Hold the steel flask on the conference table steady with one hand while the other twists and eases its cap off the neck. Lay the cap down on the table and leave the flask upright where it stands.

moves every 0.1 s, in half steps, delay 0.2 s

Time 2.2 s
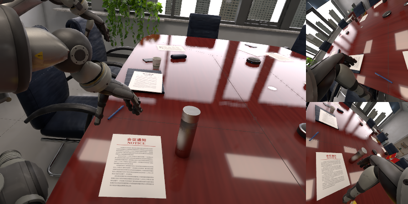C531 R487575351500600500575500566081t513490603i518589604m503590605r489590602l476588586e413523283 L453554447500600500425500433081t513510603i518411604m503410605r489410602l476412586e384517492

hold
R502500501
R507502504506502501500
R517506510516508500500
R529510518525512502500
R541514525533516502500
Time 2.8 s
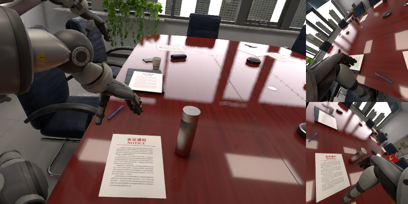C531 R488575352500600503576498565081t513490603i518589604m503590605r489590602l476588586e414523283 L453554447500600500425500433081t513510603i518411604m503410605r489410602l476412586e384517492

R552520529542522505500
R561522531551526507500
R567526532557530507500
R572530528560532509500
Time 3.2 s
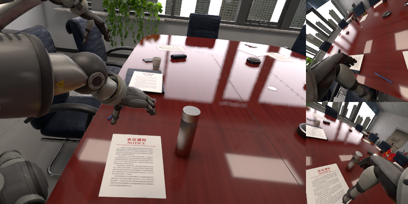C531 R498578358499595531584484552081t513490603i518589604m503590605r489590602l476588586e420528282 L453554447500600500425500433081t513510603i518411604m503410605r489410602l476412586e384517492

R574536526560534511500e557548505
R575542522560534511500
R572548516560534511500
R566552509558534511500e557542517
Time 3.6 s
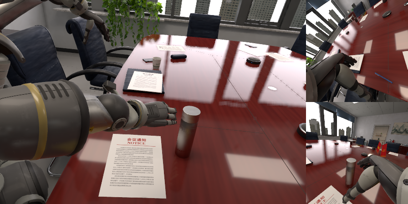C531 R514585366505573568595474520081t513490603i518589604m503590605r489590602l476588586e431537282 L453554447500600500425500433081t513510603i518411604m503410605r489410602l476412586e384517492

R559554505554532510500e559536523
R549554501549528507500
R539550499544524504500
R531546499540520503500
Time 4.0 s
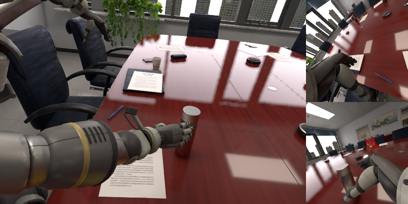C531 R528595369520540590597481487081t513490603i518589604m503590605r489590602l476588586e443547285 L453554447500600500425500433081t513510603i518411604m503410605r489410602l476412586e384517492

R522540497535516500500
R516534496529514499500
R510526498522510499500
R506520499518508498500
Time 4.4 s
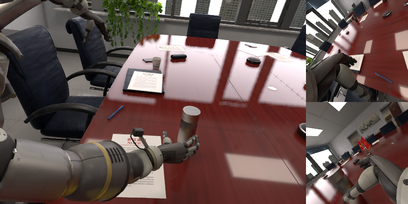C531 R534603368532514594594488470081t513490603i518589604m503590605r489590602l476588586e454554291 L453554447500600500425500433081t513510603i518411604m503410605r489410602l476412586e384517492

R503514497512504499500
R501508498508502500500
hold
hold
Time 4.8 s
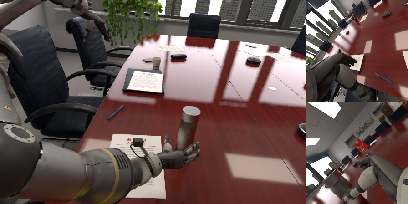C531 R536607367536503593593491464081t513490603i518589604m503590605r489590602l476588586e459557295 L453554447500600500425500433081t513510603i518411604m503410605r489410602l476412586e384517492

hold
R507506523
R517514545
R526520566
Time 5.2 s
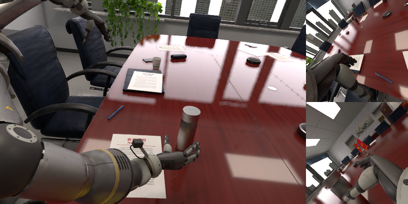C531 R536607368537502593593492463081t513490603i518589604m503590605r489590602l476588586e459557296 L453554447500600500425500433081t513510603i518411604m503410605r489410602l476412586e384517492

R528522576
R528518578e549524558
R528516576
R526508566
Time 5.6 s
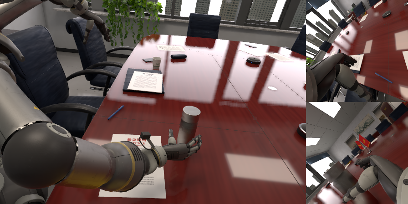C531 R541611382537501593593492464081t513490603i518589604m503590605r489590602l476588586e467562304 L453554447500600500425500433081t513510603i518411604m503410605r489410602l476412586e384517492

R521508553t500502501i500498501m500498500r500498500l500499501
R515504540t500505501i500495501m500495500r500495500l500497502
R511502530t500504501m500495500
R506500515t500504500i500496500m500495500r500495500l500497502
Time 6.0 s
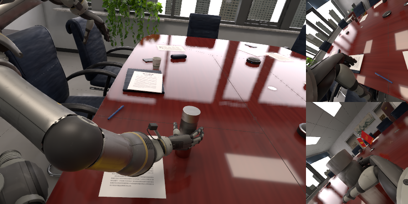C531 R547613395537501593593492464081t513491604i518588605m503589605r489589602l476587586e475566315 L453554447500600500425500433081t513510603i518411604m503410605r489410602l476412586e384517492

R501500504t500510501i500496501m500498500
Rt500502500i500499500r500499500l500499500
R500500500t500507501i500496501m500498500r500497500l500497501
Rt501521500i500488501m500493500r500494500l500495502
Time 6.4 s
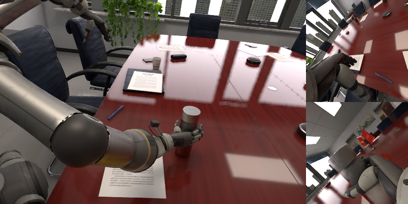C531 R548613398537501593593492464071t513499605i518582606m503584605r490583602l476584588e477567318 L453554447500600500425500433081t513510603i518411604m503410605r489410602l476412586e384517492

Rt500502500i500499500m500497500r500497500l500501500
Rt500495499i500504499m500496500r500496500l500499501
Rm500495500r500495500l501497501
Rl501497501
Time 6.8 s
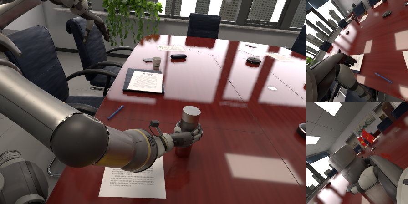C531 R548613399537502593593492464060t513506605i518578606m503579605r490579602l476582589e477567318 L453554447500600500425500433081t513510603i518411604m503410605r489410602l476412586e384517492

Rm500495500r500495500l500497501
Rt500499500m500495500r500495500l500497501
Rm500495500r500495500l500493502
Rm500495500r500495500l500491501
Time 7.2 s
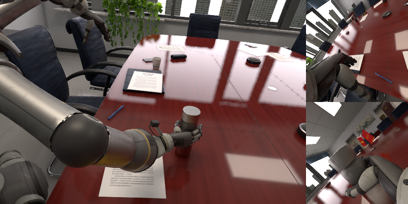C531 R548613399537502593593492464066t513500604i518582605m503573605r490573602l477578590e477567318 L453554447500600500425500433081t513510603i518411604m503410605r489410602l476412586e384517492

Rm500495500r500495500l500496501
Rm500495500r500495500l500501500
Rm500495500r500495500
Rm500495500r499500500
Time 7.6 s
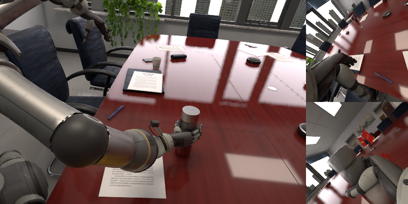C531 R548613398537502593593492464063t513499605i518582605m504567605r490567602l477572592e477567318 L453554447500600500425500433081t513510603i518411604m503410605r489410602l476412586e384517492

Rm500495500r500501500
Rm500495500
Rt500518500i500491501m500496498l500499500
Rt502538496i499480501m500492497r500498500l500498500
Rt504550487i499473499m500487495r500497499l500497501
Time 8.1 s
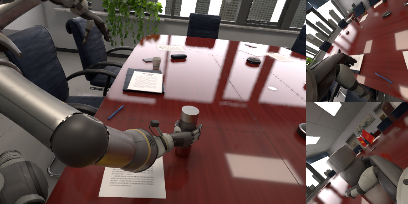C531 R548613398537502593593492464061t513499605i518582605m504562606r489566602l477574592e477567318 L453554447500600500425500433081t513510603i518411604m503410605r489410602l476412586e384517492

Rt503541489m501482494r500493499l500495501
Rt503540485i500477496m501476492r501491498
Rt502539485
Rr501491498
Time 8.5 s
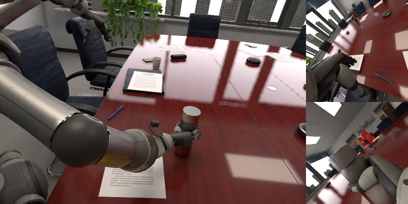C531 R548613399537502593593492464041t514514604i517571606m503563605r489567602l476574592e477567318 L453554447500600500425500433081t513510603i518411604m503410605r489410602l476412586e384517492

Rt501539486i500483498r500491499l501495501
hold
hold
R498484500r501491498 L508502498500508500500
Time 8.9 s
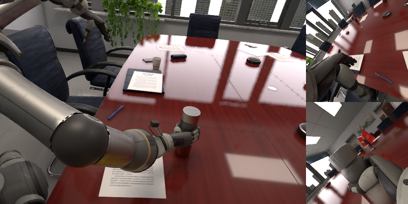C531 R548613399537502593593491464037t515514603i517567604m504560606r490564602l477571592e477567318 L453554447500600500425500433081t513510603i518411604m503410605r489410602l476412586e384517492

R493468506500500500500 L514504499500518500500
R478456520500498500500 L522506497500526500500
R455458537500492500500t500538487m500483492r500493499 L526508496500530500500
R438470551500490500500 L530510495500534500500
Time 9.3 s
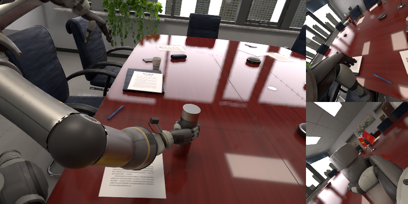C531 R547609399537502593593491464035t515514603i517567604m504557606r490561602l477571592e476566316 L455555447500600500420500440081t513510603i518411604m503410605r489410602l476412586e384518493

R426482562500490500500e507496511 L530512497500538498500
R420490570500488500500t499538487r501492498e511502520 L531512499500538498500
R420494570500488500500e514506525 L530512497500536500500
R421500566500488500500e516508531 L530514495500536500500
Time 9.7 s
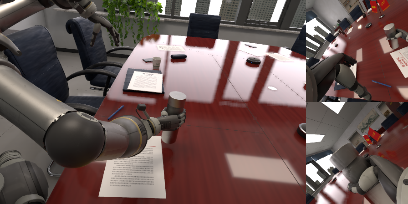C531 R532604411530502595595492470035t514514603i516567604m502557605r489561602l477571592e476564316 L462557446500600500407500463081t513510603i518411604m503410605r489410602l476412586e385523495

R421500568500488500500e517512537 L530514495500538500500
R419502568500490500500e518514543 L530512497500538500500
R419504566500488500500e520518549 L530514495498538500500
R421508566500488500500e519520555 L530516495498536499500
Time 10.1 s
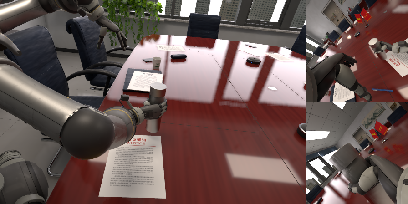C531 R515604426522501598597492478035t514514603i516567604m502557605r489560602l477571592e479566322 L468560445500600500400500491081t513510603i518411604m503410605r489410602l476412586e387529496

R421510568498488500500e518522559 L528518498500536498500
R428514560500490498500t498538488i501484499m502483492e514524560 L528516498500538500500
R440522549500492498500 L528516496500538500500
R461534534500494500500 L528520496500536500500
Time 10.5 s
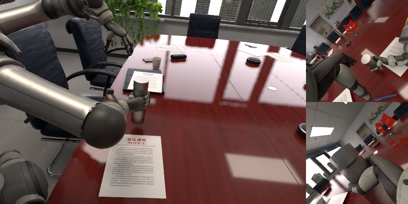C531 R498605441513502599599492487035t514514603i516566604m502557605r489560602l477571592e484570334 L475563444500600500402500518081t513510603i518411604m503410605r489410602l476412586e390535496

R478536520500496500500 L528520496500536500500
R489530507 L526520496500538500500
R497520503498498500500 L524522496500538498500
R500510500 L522524497500536498500
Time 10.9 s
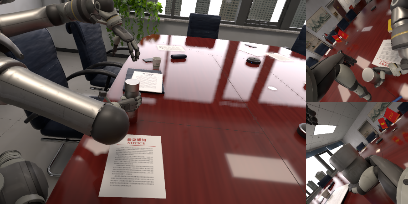C531 R490613447510501599599491490036t513513603i517567605m503557605r490561602l477571592e485577343 L481567443499600500411500545081t513510603i518411604m503410605r489410602l476412586e395542494

L522526497500536500500e524522478
L522528497500538500500e525520476
L520528499500538500500
L516530500502538500500
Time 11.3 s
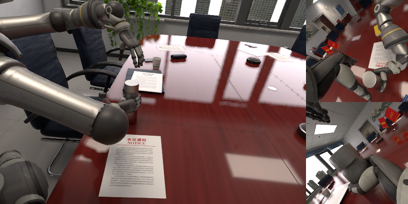C531 R490613447509502600599491491036t513513603i517567605m503557605r490561602l477571592e484577344 L486572442500600500426500568081t513510603i518411604m503410605r489410602l476412586e400548490

L514530499502536500500
L510526498500532500500
L506524501500528500500
L504520501500522500500
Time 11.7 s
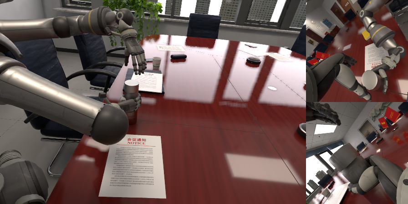C531 R490613447509502600599491491036t513513603i517567605m503557605r490561602l477571592e484577344 L489579442500600500447500585081t513510603i518411604m503410605r489410602l476412586e406553484

L502514500500516500500
L500508500500510500500
hold
hold
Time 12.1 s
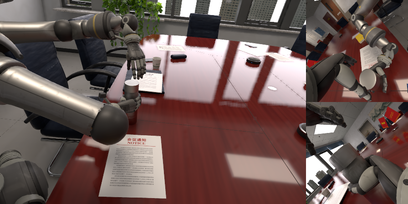C531 R490613447509502600599490491036t513513603i517567605m503557605r490561602l477571592e484577344 L489583442500600500461500592081t513510603i518411604m503410605r489410602l476412586e409556480

Rt498539487i501484498m501483491r500492498l499496501
hold
hold
L502500501
L503500503
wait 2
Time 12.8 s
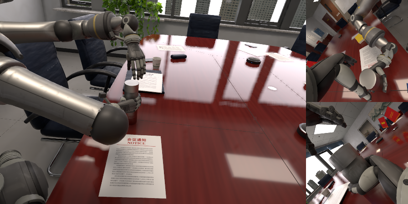C531 R490613447509502600599491491035t513513603i518566605m504557605r490560602l477572592e484577344 L489583442500600500462500592081t513510603i518411604m503410605r489410602l476412586e409556480

hold
L501528496t500498500i500501500m500501500r500502500l500501501
L500556492t500490503i500505502m500503501
L500568492t500496501i500503501m500503500e494534508
Rt497539488i500486499l500496500 L499560496t500501500i500499500m500501500
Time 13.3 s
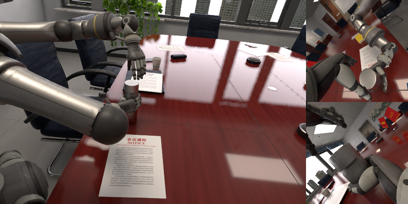C531 R490613447509502600599491491035t513513603i518566605m504557605r490561602l477572592e484577344 L489585442500600500462500592081t513510603i518411604m503411605r489410602l476412586e409557480

L500550498i500498500
L500536500
Ri500485498m500482491l499496500 L500520500
hold
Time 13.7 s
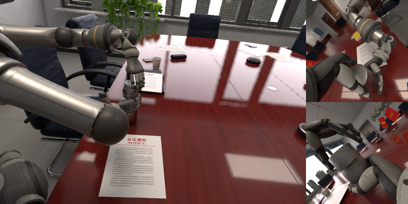C531 R490613447509502600599491491036t513513603i518566605m504557605r490561602l478571592e484578344 L489598440500600500462500592081t513508604i518413605m503413605r490412602l476413586e408564481

Rl499495501
Ri500486499l500494501 Lt500501500i500504501m500501500r500502500
Li500507501m500504500r500505500l500502501
Rt498539488l500495500 Lr500505500
Li500504500m500505500r500505500l500502501
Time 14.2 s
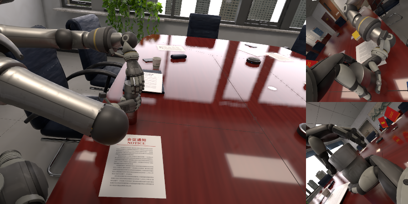C531 R490613447509502600599491491036t513513603i518566605m504557605r490560602l477569592e484578344 L489600440500600500462500592081t513511603i518415605m503413605r490413602l476413586e408565481

Li500503500m500505500r500505500
Li500503500m500505500r500505500
Ri500485499l499494500 Li500504500m500505500r500505500l500497498
Lm500505500r500505500
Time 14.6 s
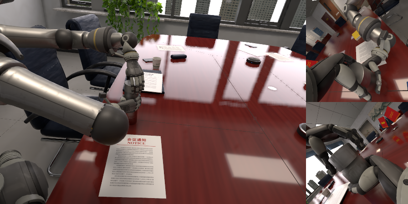C531 R490613447509501600599491491036t513513603i518566605m504557605r490560602l478568591e484578344 L489600440500600500462500592078t513511603i518421606m503419605r490420602l476415588e408565481

Li500503500m500505500r500505500
Li500503500m500505500r500505500
Ri500484498l500494501 Li500503500m500505500r500505500
Li500503500m500505500r500505500
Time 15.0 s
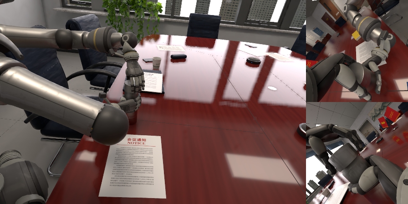C531 R490613447509501600599491491036t513513603i518567605m504557605r490560602l477567591e484578344 L489600440500600500462500592073t513511603i518425606m504425605r490426602l476413586e408565481

Li500504500m500505500r500505500
Lm500505500r500505500
Li500504500m500501500r500505500
Li500504500r500505500
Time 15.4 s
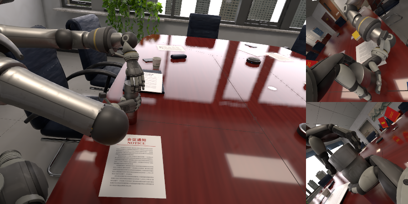C531 R490613447509501600599491491036t513513603i518566605m504557605r490560602l477568591e484578344 L489600440500600500462500592068t513511603i518429606m504430605r490432602l476412586e408565481

Li500504500m500499500r500505500
Lt500486503m500503499r500501500
Lt501465503i500513498m500509498r500501500l500501501
Lt502448498i499522495m500513497r500502499l500502501
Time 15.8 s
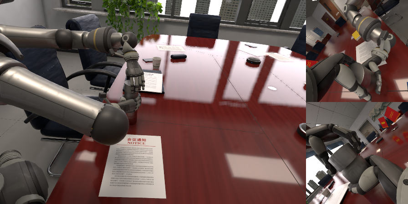C531 R490613447509501600599491491036t513513603i518566605m504557605r490560602l477568591e484578344 L489600440500600500462500592067t513511603i518432606m504430606r490437602l476412586e408565481

Lt502449494i499527493m500516496r500507498
Lr501510498l500501501
Lt500456493r501509498l500504502
Lr501509498l500507504
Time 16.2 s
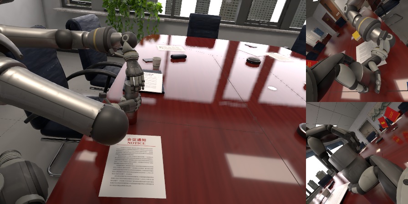C531 R490613447509501600599491491036t513513603i518566605m504557605r490560602l477568591e484578344 L489600441500600499462501592054t514496606i518430606m503430605r489435602l476414587e408566481

Ll501500500
L504504499502496500500t500457493l501510504
L506504499502484500500l500502501
Rm500482490r501491497l500495500 L506502499502468501500
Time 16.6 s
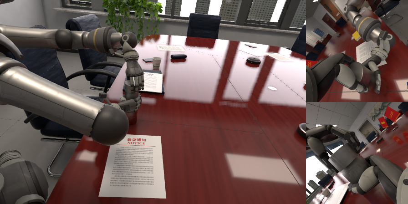C531 R490613447509501600599491491036t513513603i518566605m504557605r490560602l477568591e484578344 L489600441500600499462501592054t514496606i518430606m503430605r489435602l476417589e408566481

L506504499502460501500t501457493l500503501
L509504502502458501500l500503501
L509502504502458500500e486484518
L510504506504456499500t510457493r500510498l500503501e486480518
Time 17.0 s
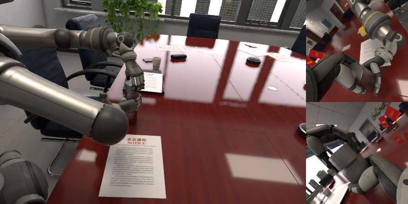C531 R490613447508501600599491492035t513513603i518566604m504556605r490560601l477567591e484577343 L489600440500600499443501582054t507496605i519431606m504429606r490433602l476423591e405566484

Rr500495499l500494500 L508504508504454501500e489480515
R495510497498506500500 L509504512504452501500t514457494m499519496e491480514
L509504512504452501500t516457494e493478512
L507504513504452501500t517457493i496526493
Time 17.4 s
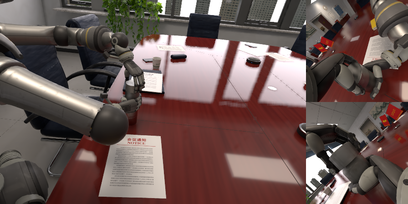C531 R490613448506501600599491494034t512514603i518566604m504554604r490558601l478567591e484577343 L490600440500600498423501564053t504496605i521432606m505428606r490432602l477427592e402563488

L507504513504452501500t517457493m498519495
L505504511504454501500
L503504505502456501500t504457493i498529493r501507499
L503504505502460501500t500457493m500517496r501503500
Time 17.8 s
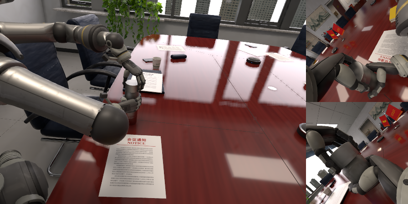C531 R490613448507501600599491493034t512513603i518566604m504554604r490558601l478566591e484577344 L490600441501600499407501537053t519496606i518431605m504430605r489437602l477427592e401560490

L503504505500474502500t498458493r501502500
Lt497458493r501501500
L501504504500496502500t496458493m501516496
hold
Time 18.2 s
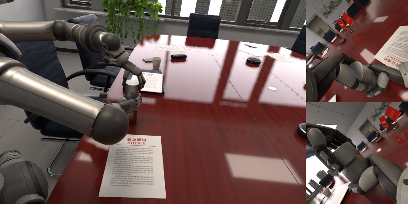C531 R490613448508501600599491492034t512513603i518566604m504554604r490558601l478566591e485578344 L491600442501600500401501516053t520496606i518431605m503431605r489438602l477427592e401558490

Lt495458493r502503499
Rt500539488i499485499m501485492r500496499l499494501 L503504505500494502500t494462495i499525495m501516496
L501504504500462502500t493470498i499521496m501514497l500499500
L499504502499428502500t492475499i499518497m501512497r501505499e520482479
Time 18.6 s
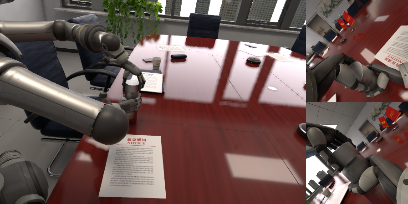C531 R490613448509501600599491491034t512513603i518566604m504554604r490558601l478566591e485578344 L490600441501600500401501515053t518496606i518431606m503430606r489437602l477427592e402558489

L499504502499412502500t493479500i499516498m501512498r501506499
L499504502500408502500t494482500m500512498r501506499
L499504502500406502500t495484501m500511498e542492443
L498504500500406502500t496485501
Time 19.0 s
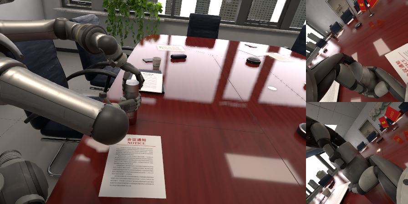C531 R490614448509502600599491491035t513513603i518567604m505554604r490558601l477567591e485578344 L490600441501600500406501465055t513498606i519430606m504429606r490435602l476426592e405555485

R501508496 L498504500499408502500t497485501i498515498r501506499
L498504500499408502500t499485501i498514498e540504427
L498504500499408502500t500485501m500510498l500499500
L500504500499414502500t500489501i498510499m500508499r501504500
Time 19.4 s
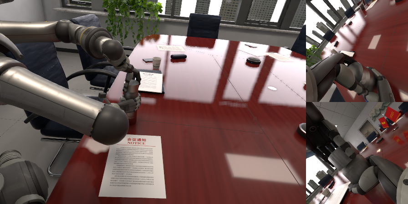C531 R489614448509502600599490491035t512513603i518566604m505554604r490558601l478567591e484578344 L490600442501600500450501413058t510500605i518431606m504429606r489435602l476426592e414555473

Rt501539488m499486493l499494500 L500504498499446502500t500497501i500503500m500503500r500501500
Lt499501500i500499500m500499500r500499500
hold
Lt500499500i500499500m500499500r500499500l500499500
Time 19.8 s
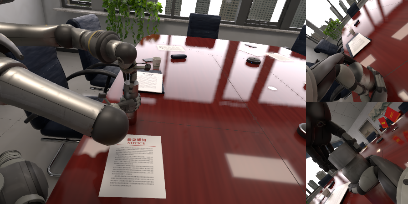C531 R489614447509501600599490491035t513513603i518566604m505554604r490558601l478566591e484578344 L490599442500600501497501400060t511502605i518430606m504429606r489434602l476426592e420556458

L500504500498500500500t500499500r500499500
Lt500502500i500498500m500498500r500497500l500497499
L500502500t500505499i499492500m500492500r500492500l500493497
Lt501507498i499488499m500488499r500490500l500492497
R501508498 Lt501507498i499489499r500489500l500493497
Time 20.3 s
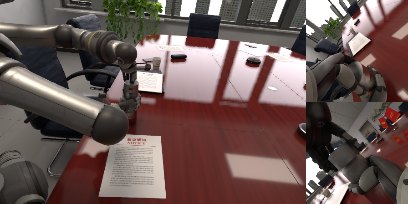C531 R489614448509501600599490491035t513513603i518566604m505554604r490558601l478566591e484578344 L490600442500600500498500400066t511505605i519427606m504426606r489431602l476424591e420556458

L502500501500506500500t501504499i499495500m499496500r500490500
L502500500500542500500t501501500i500496500m499496500r500490500l500495498
L502500500498578500500i500498500e471486570
L500500502498596500500m500498500
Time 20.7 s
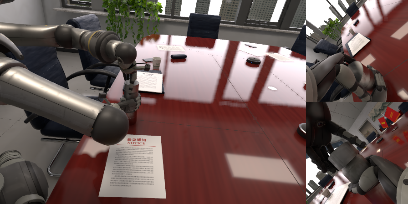C531 R490613447509501600599491491035t513513603i518566604m505554604r490558601l477566591e484578344 L490600441500600500492500400081t512512603i518415605m504415605r489418603l476416588e420556458

L500498500500600500500
Rt502539488r500495498 L500498498500600500500e454494576
L498498500498598500500
L498500500498598500500e454504560
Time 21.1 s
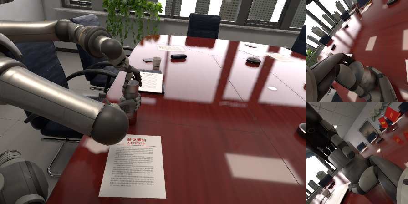C531 R490613447509501600599491491035t513513603i518566604m505554604r490558601l477566591e484578344 L490599441500600501429500430081t513510603i518413605m503413605r489413603l477415588e413554474

L500500500498598500500t500499500
L502498500500594498500t500498501
L500500502498588499500e479508523
L500500502498586500500
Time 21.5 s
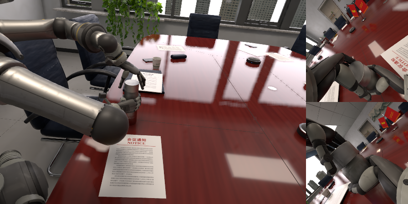C531 R490613447509501600599490491035t513513603i518566604m505554604r490558601l477566591e484578344 L489599441500600500400500495081t513510603i518413605m503413605r489413603l477415588e403555487

L502498501500584500500
L502500500500584500500
L500500502500586500500
L500500502500582500500
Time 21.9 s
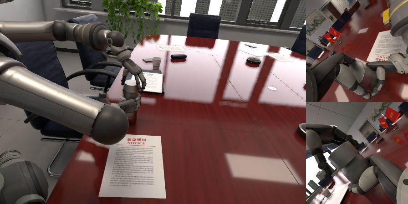C531 R490613447509501600599490491035t513513603i518566604m505554604r490558601l477566591e484578344 L489599441500600500417500555081t513508604i518413605m503413605r489413603l477415587e401558490

L500500500500552500500
hold
hold
Lt500496501i500502501m500502500r500501500l500502501
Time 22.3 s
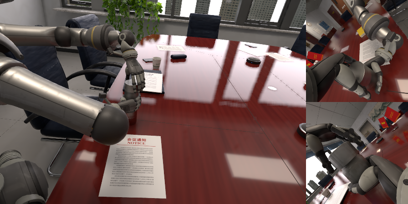C531 R490613447509501600599490491035t513513603i518566604m505554604r490558601l477566591e484578344 L489598441500600500451500587081t513508604i518413605m503413605r489413603l477415587e406563484

Lt500493501i500505501m500505500r500504500l500504502
Li500504501l500505502
Lt500496500i500501500m500505500r500504500l500505502
Lt500497500i500495499m500505500r500504500l500505502
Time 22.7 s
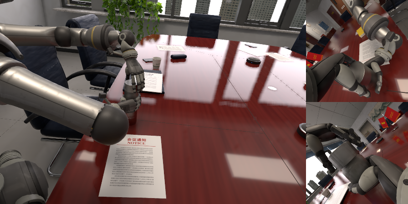C531 R490613448509501600599490491035t513513603i518566604m505554604r490558601l477566591e484578344 L489598441500600500451500587074t513504605i518417606m503416605r489415603l477419589e406563483

Lt500497500m500505500r500504500l500505501
Lt500497500m500505500r500504500l499505500
Lt500497500i500497499m500505500r500504500
Lt500497500m500505500r500504500l500504500
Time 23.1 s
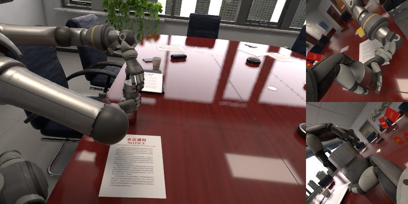C531 R490614448509501600599490491035t513513603i518566604m505554604r490558601l477566591e484578344 L489598441500600500451500587068t513499605i518415606m503422605r489420602l477427592e406563483

Lt500497500m500505500r500504500l500505500
Lt500497500m500500499r500504500l500506500
Lt500497500m500499500r500504500l500505500
Lt500501500m500501500r500499500l500499501
Lt500493500i500503501m500504500l500488499
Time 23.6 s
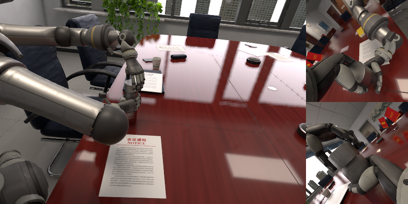C531 R490614448509501600599490491035t513513603i518566604m505554604r490558601l477566591e484578344 L489598441500600500451500587063t513496605i518415606m503426605r489425602l477434592e406563484

Lt500485499i500507501m500507499l500488499
Lt501479498i500510502m500507499
L502500500500492500500i500507501m500507499
L502500500500458500500t501479497i500506501m500511499r500503500l500502501e482486527
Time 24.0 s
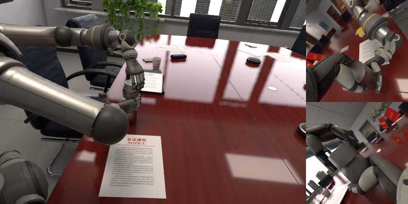C531 R490614447509501600599490491035t513513603i518566604m505554604r490558601l477566591e484578344 L489598442500600500451500587058t513493605i518419607m503425605r489425602l477424591e406563484

L502500500500426500500
L500498500500416498500i499504500
L501498498498416499500
L501498498498412500500e497502503
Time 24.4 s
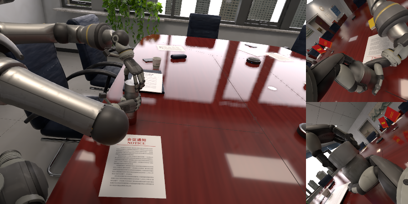C531 R490613448509501600599490491035t513513603i518566604m505554604r490558601l477566591e484578344 L489598442500600501423499564056t512492605i518422607m503426605r489427602l477425592e403560488

L504498499498406500500e509516488
L504496499500400498500
L504496499500398498500
L504496499500398500500
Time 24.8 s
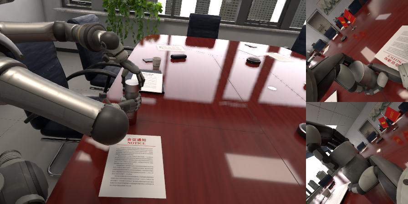C531 R490613448509501600599491491035t513513603i518566604m505554604r490558601l477566591e484578344 L489598441499600500400499503055t512492605i517423607m503425605r489428602l477425592e401559489

L505496503500398500500e547478440
L505496503502398500500
L503496503502398500500e547490421
L500496502500398500500e544488416
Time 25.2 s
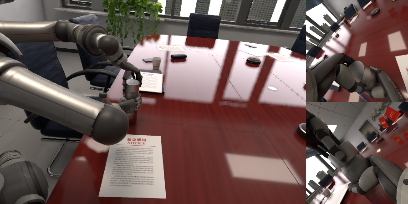C531 R490613448509501600599491491035t514513603i518567604m505554604r490558601l477566591e484578344 L490598441500600499425499434056t512492605i517423607m503426606r489428602l477425592e409556480

L500494502500398502500t504479498i500502501e541484410
L500492502502422501500
L500488502502462501500
L499488502500488502500
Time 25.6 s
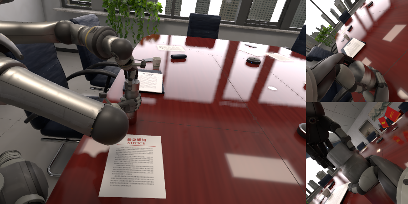C531 R490613448509501600599491491035t514513603i518566604m505554604r490558601l477566591e484578344 L490597441500600500488500401056t513492605i517422607m502426606r489428602l477425592e418553463

hold
Lt500480497
hold
hold
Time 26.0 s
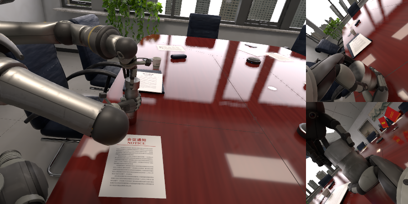C531 R490613448509501600599491491035t514513603i518566604m505554604r490558601l477566591e484578344 L490595441500600500498500400057t514492605i517421607m502426606r489428602l477425592e420552458

L500480502e498476500
R499506496 L499456502e496456499
R501492496 L497432505e493438497
R506476492 L493422506e490434500
R524460478500504500500 L481418517e481430515
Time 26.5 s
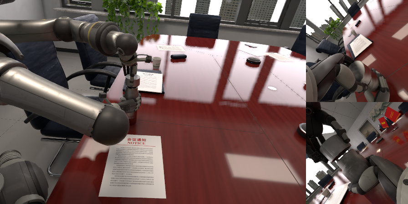C531 R490613448509501600599491491035t514513603i518566604m505554604r490558601l477566591e484578344 L490591442500600500498500400056t513492605i517420607m502426606r489428602l477425592e420548457

R543458463500508500500 L469434524e472440531
R562468449500510500500m499486494r501495499l501494500 L469498526e479482540
R574482438500510500500 L478568520e491528541
R581492434498510500500 L492604510e502560528
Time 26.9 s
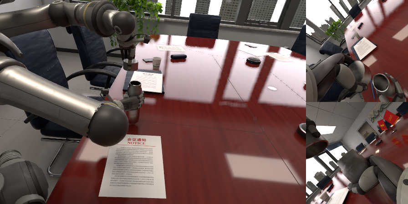C531 R495607443512502599599491488035t513513603i518566604m504554604r490558601l477565591e484573338 L486574445500600500498500400056t513492605i517420607m502426606r489428602l477425592e416534461

R583492433500512500500 L500604500t499480497m502511498
R578492430500512500500i500484499m502488494r501497499 L504600493
R578498430500512500500e482482459 L510604489
R581502432500512500500e486482466 L516606488e512582483
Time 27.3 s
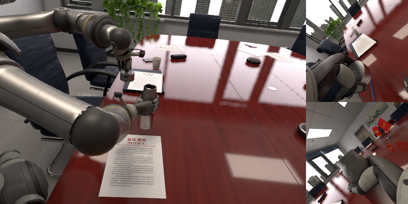C531 R512604429520502598598491480035t513513603i517567604m502554604r490557601l477564591e481568325 L483592448500600500498500400056t513492605i517420607m503426605r489428602l477425592e416543467

R581502434498510500500e487488472 L516604488e509594477
R579506432498510500500e486494477 L515602486e505594470
R577506433500512500500e490496484 L517596484e501588461
R570516438500512500500e496500493 L513592487e499576459
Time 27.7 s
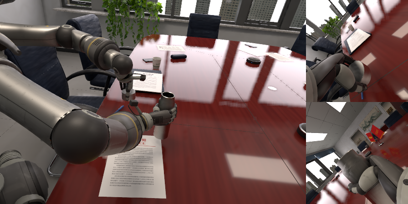C531 R529604414528502596596491472035t513513603i518567605m503554604r490558601l477565591e477565317 L486615445499600500498500400057t512492605i518420607m504425605r489428602l477425592e418560463

R560522451500510500500 L510582491e495562462
R540530468 L507564494e495546470
R522536480498504500500 L503548495e497530478
R510532491 L500534500e497520486
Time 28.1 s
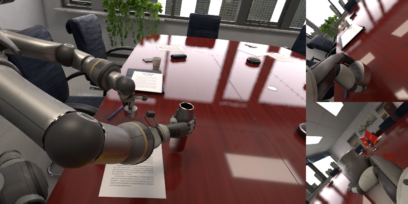C531 R545607401535501594593491465035t513513603i518567605m503554604r490558601l477565591e476565315 L489634443499600500498500400057t512492605i518420607m504425605r489428602l477425592e418577454

R502520500 L500520500e496516493
R498510500 L500508500e497508497
Lt501480498m500512499e498502499
Rt500540488m501487494r500496499l500495501
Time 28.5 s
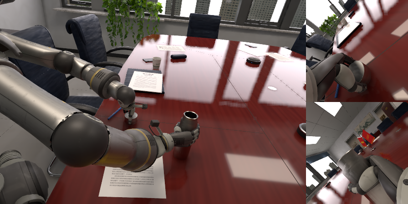C531 R548613399537502593593491463035t513513603i518567605m503554604r490558601l477565591e477567318 L490642442500600500498500400057t512492605i518420607m504425605r489428602l477425592e418582450

hold
Rt499531492i500487499m501490495r500497499l500496500 Lt501485498i499503500m500509499
Rt499511499i500496500m500496499r500499500l500498500 Lt500495500i500501500m500503500
Rt501500500i500501500m499500500r500501500l500500499 Lt500501500i500499500m500499500
Rt500501500m500501500l500501500 L500502500r500499500l500499500
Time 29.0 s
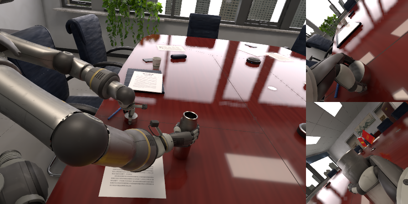C531 R548613398537502593593491463035t513513603i518567605m504554604r490558601l477565591e477567318 L489642442500600500497500400057t513492605i517421607m503425605r489428602l477425592e418582450

Rt500501500i500501500r500501500l500501500 Lt500501500i500499500m500499500r500498500l500498499
Rt499501500m500501500r500501500l500501500
Rt499499500i500502500m500503500r500503500l500503500 Lt500503500i500498500m500497500r500496500l500496499
Rt498495501i499506501m500510500r500510500l500508500 Lt500509500i500496499m500493500r500491500l499492497
Rt498491501i499511501m500517500r500515501l499512499 Lt500514499i500495498m500491500r500489500l500492497
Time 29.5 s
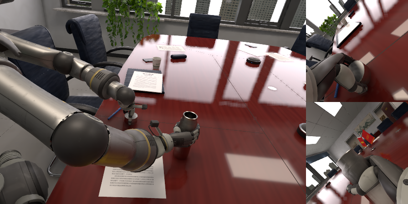C531 R548614398537502593593491463041t515509603i518570605m503556605r490559601l478567591e477567318 L489643442500600500498500400061t512494605i518418606m503423605r489426603l477426592e418582450

Rt497487500i499514499m500520500r500516501l499510499 Lt500510499i500495498m500494500l500493497
R500500500502500500500t498485499i500514498m500517500r499515501l499508498 Ll500495498
Rt499485496m500514500r499513500l500505498 Li500495498
Rt500487495i500504499m500510500r500510500l500506497 Li500496499
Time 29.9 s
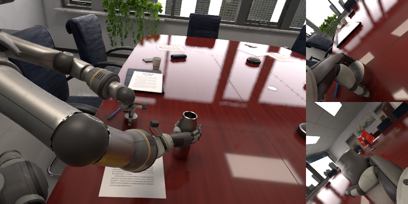C531 R548614398537502593593491463064t513500604i517581605m503572605r490573602l477578590e477567318 L489643442500600500498500400079t512506604i518414605m503415605r489415603l477418589e418582450

Li500497499
Rt502496498i500499501m500503500r500503500
Rt502502501
Rt502505502
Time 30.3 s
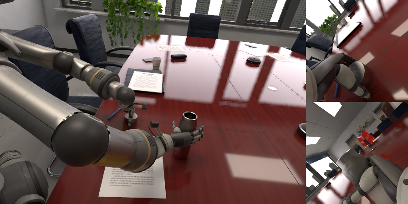C531 R548614398537502593593491463081t512483600i517590604m503586605r490587602l477586587e477567318 L489643442500600500498500400081t512507604i518411604m503415605r489415603l477416588e418582450

Rt502508503
Rt502508503
Rt501509503
Rt499508503i501499500
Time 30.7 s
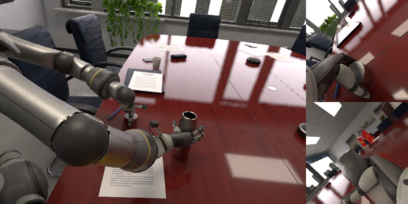C531 R548614398537502593593491463081t514487601i517590604m503587605r489588602l477586587e477567318 L489643442500600500498500400081t512507604i518411604m503415605r489415603l477416588e418582450

Rt498507502 Li500501501
hold
Li500503501
Rt499501500
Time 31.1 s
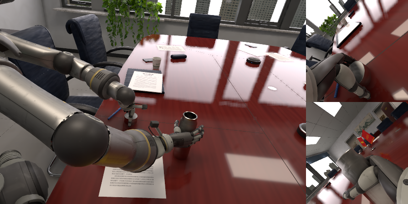C531 R548614398537501593593491463080t515495604i518589604m503587605r489588602l477586587e477567318 L489643442500600500498500400081t512507604i518411604m503415605r489415603l477416588e418582450

Rt499499499 Li500501500
Rt499498499
Rt499496498
Ri499501500
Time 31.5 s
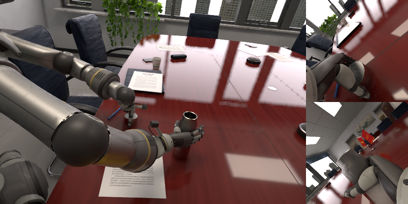C531 R548614398537502593593491463078t514498605i518589604m503587605r489588602l477586587e477567318 L489643442500600500498500400079t512507604i518415606m503415605r489415603l477416588e418582450

hold
Ri499500500
hold
hold
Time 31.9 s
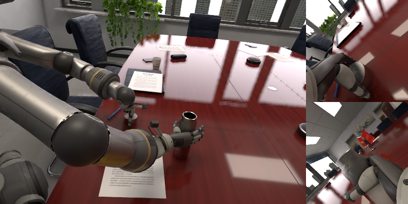C531 R548614398537502593593491463081t513493603i517589604m503587605r489588602l477586587e477567318 L489643442500600500498500400078t512507604i518418606m503415605r489415603l477416588e418582450

Ri500499500
Ri500499501
Rt501500500
hold
hold
hold
Ri501499500
hold
hold
Li500496499
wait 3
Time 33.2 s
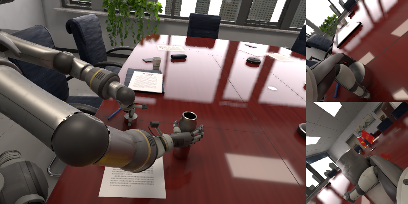C531 R548614398537502593593491463081t513493602i518587604m503587605r489588602l477586587e477567318 L489643442500600500498500400079t512507604i518417606m503415605r489415603l477416588e418582450

hold
hold
hold
hold
Rt499500500
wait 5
L500500498
hold
Rt501500500
hold
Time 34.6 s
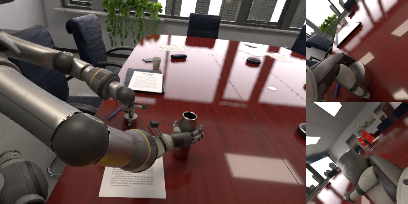C531 R548614398537502593593491463081t513493602i518587604m503587605r489588602l477586587e477567318 L489643442500600500498500400080t512507604i518414605m503415605r489415603l477416588e418582450

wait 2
R495500487t500503501i499498501m500498500r500497500l500498501 L500488500t500502500i500498500m500498500r500497500l500497498
R489498472t500501500i500501500m500501500r500501500l500501500 L500472500
R483494453t499499501i500502500m500503500r500502500l500502499 L500452500m500498500
R476492440t499496500 L500438500
R473486428 L500426502
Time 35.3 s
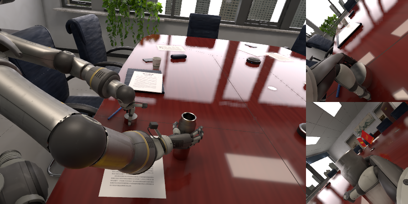C531 R547614395537502593592491463080t514494603i518587605m503586605r490587602l477586587e476566316 L489640442500600500498500400081t512509604i518414605m503413606r489412603l477416588e418581451

R470478423t500497500 L500420500
R471470427 L500420500e504456518
R474470434 L500428500e506448515
R480472449 L500440500e505450511
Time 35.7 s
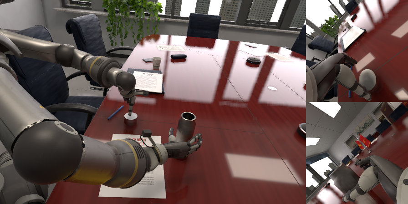C531 R541611381537502593593491463081t513490603i518588605m503590605r489590602l477588586e468562304 L489624442500600500498500400081t512509604i518414605m503413606r489412603l477416588e419574455

R485476460 L500454500e502464508
R493486477 L500474500e501482504
R498494492 Le499494502
hold
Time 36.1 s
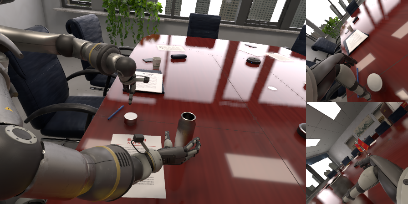C531 R536605369537502593593491463081t513489603i518588605m503590605r489590602l477588586e459558295 L489611442500600500498500400081t512509604i518414605m503413606r489412603l477416588e420565458

hold
hold
hold
hold
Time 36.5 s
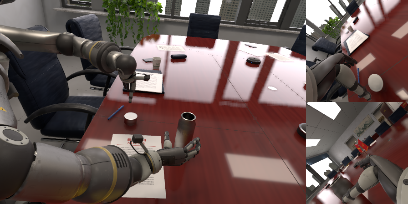C531 R536604368537502593593491463081t513489603i518588605m503590605r489590602l477588586e458557294 L489610442500600500498500400081t512509604i518414605m503413606r489412603l477416588e420564458

hold
hold
hold
hold
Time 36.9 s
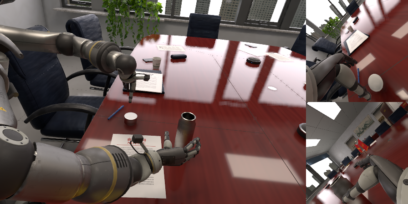C531 R536604368537502593593491463081t513489603i518588605m503590605r489590602l477588586e458557294 L489610442500600500498500400081t512509604i518414605m503413606r489412603l477416588e420564458

hold
hold
hold
hold
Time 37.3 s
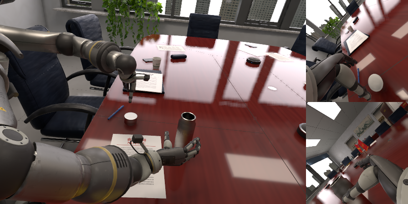C531 R536604368537502593593491463081t513489603i518588605m503590605r489590602l477588586e458557294 L489610442500600500498500400081t512509604i518414605m503413606r489412603l477416588e420564458

done
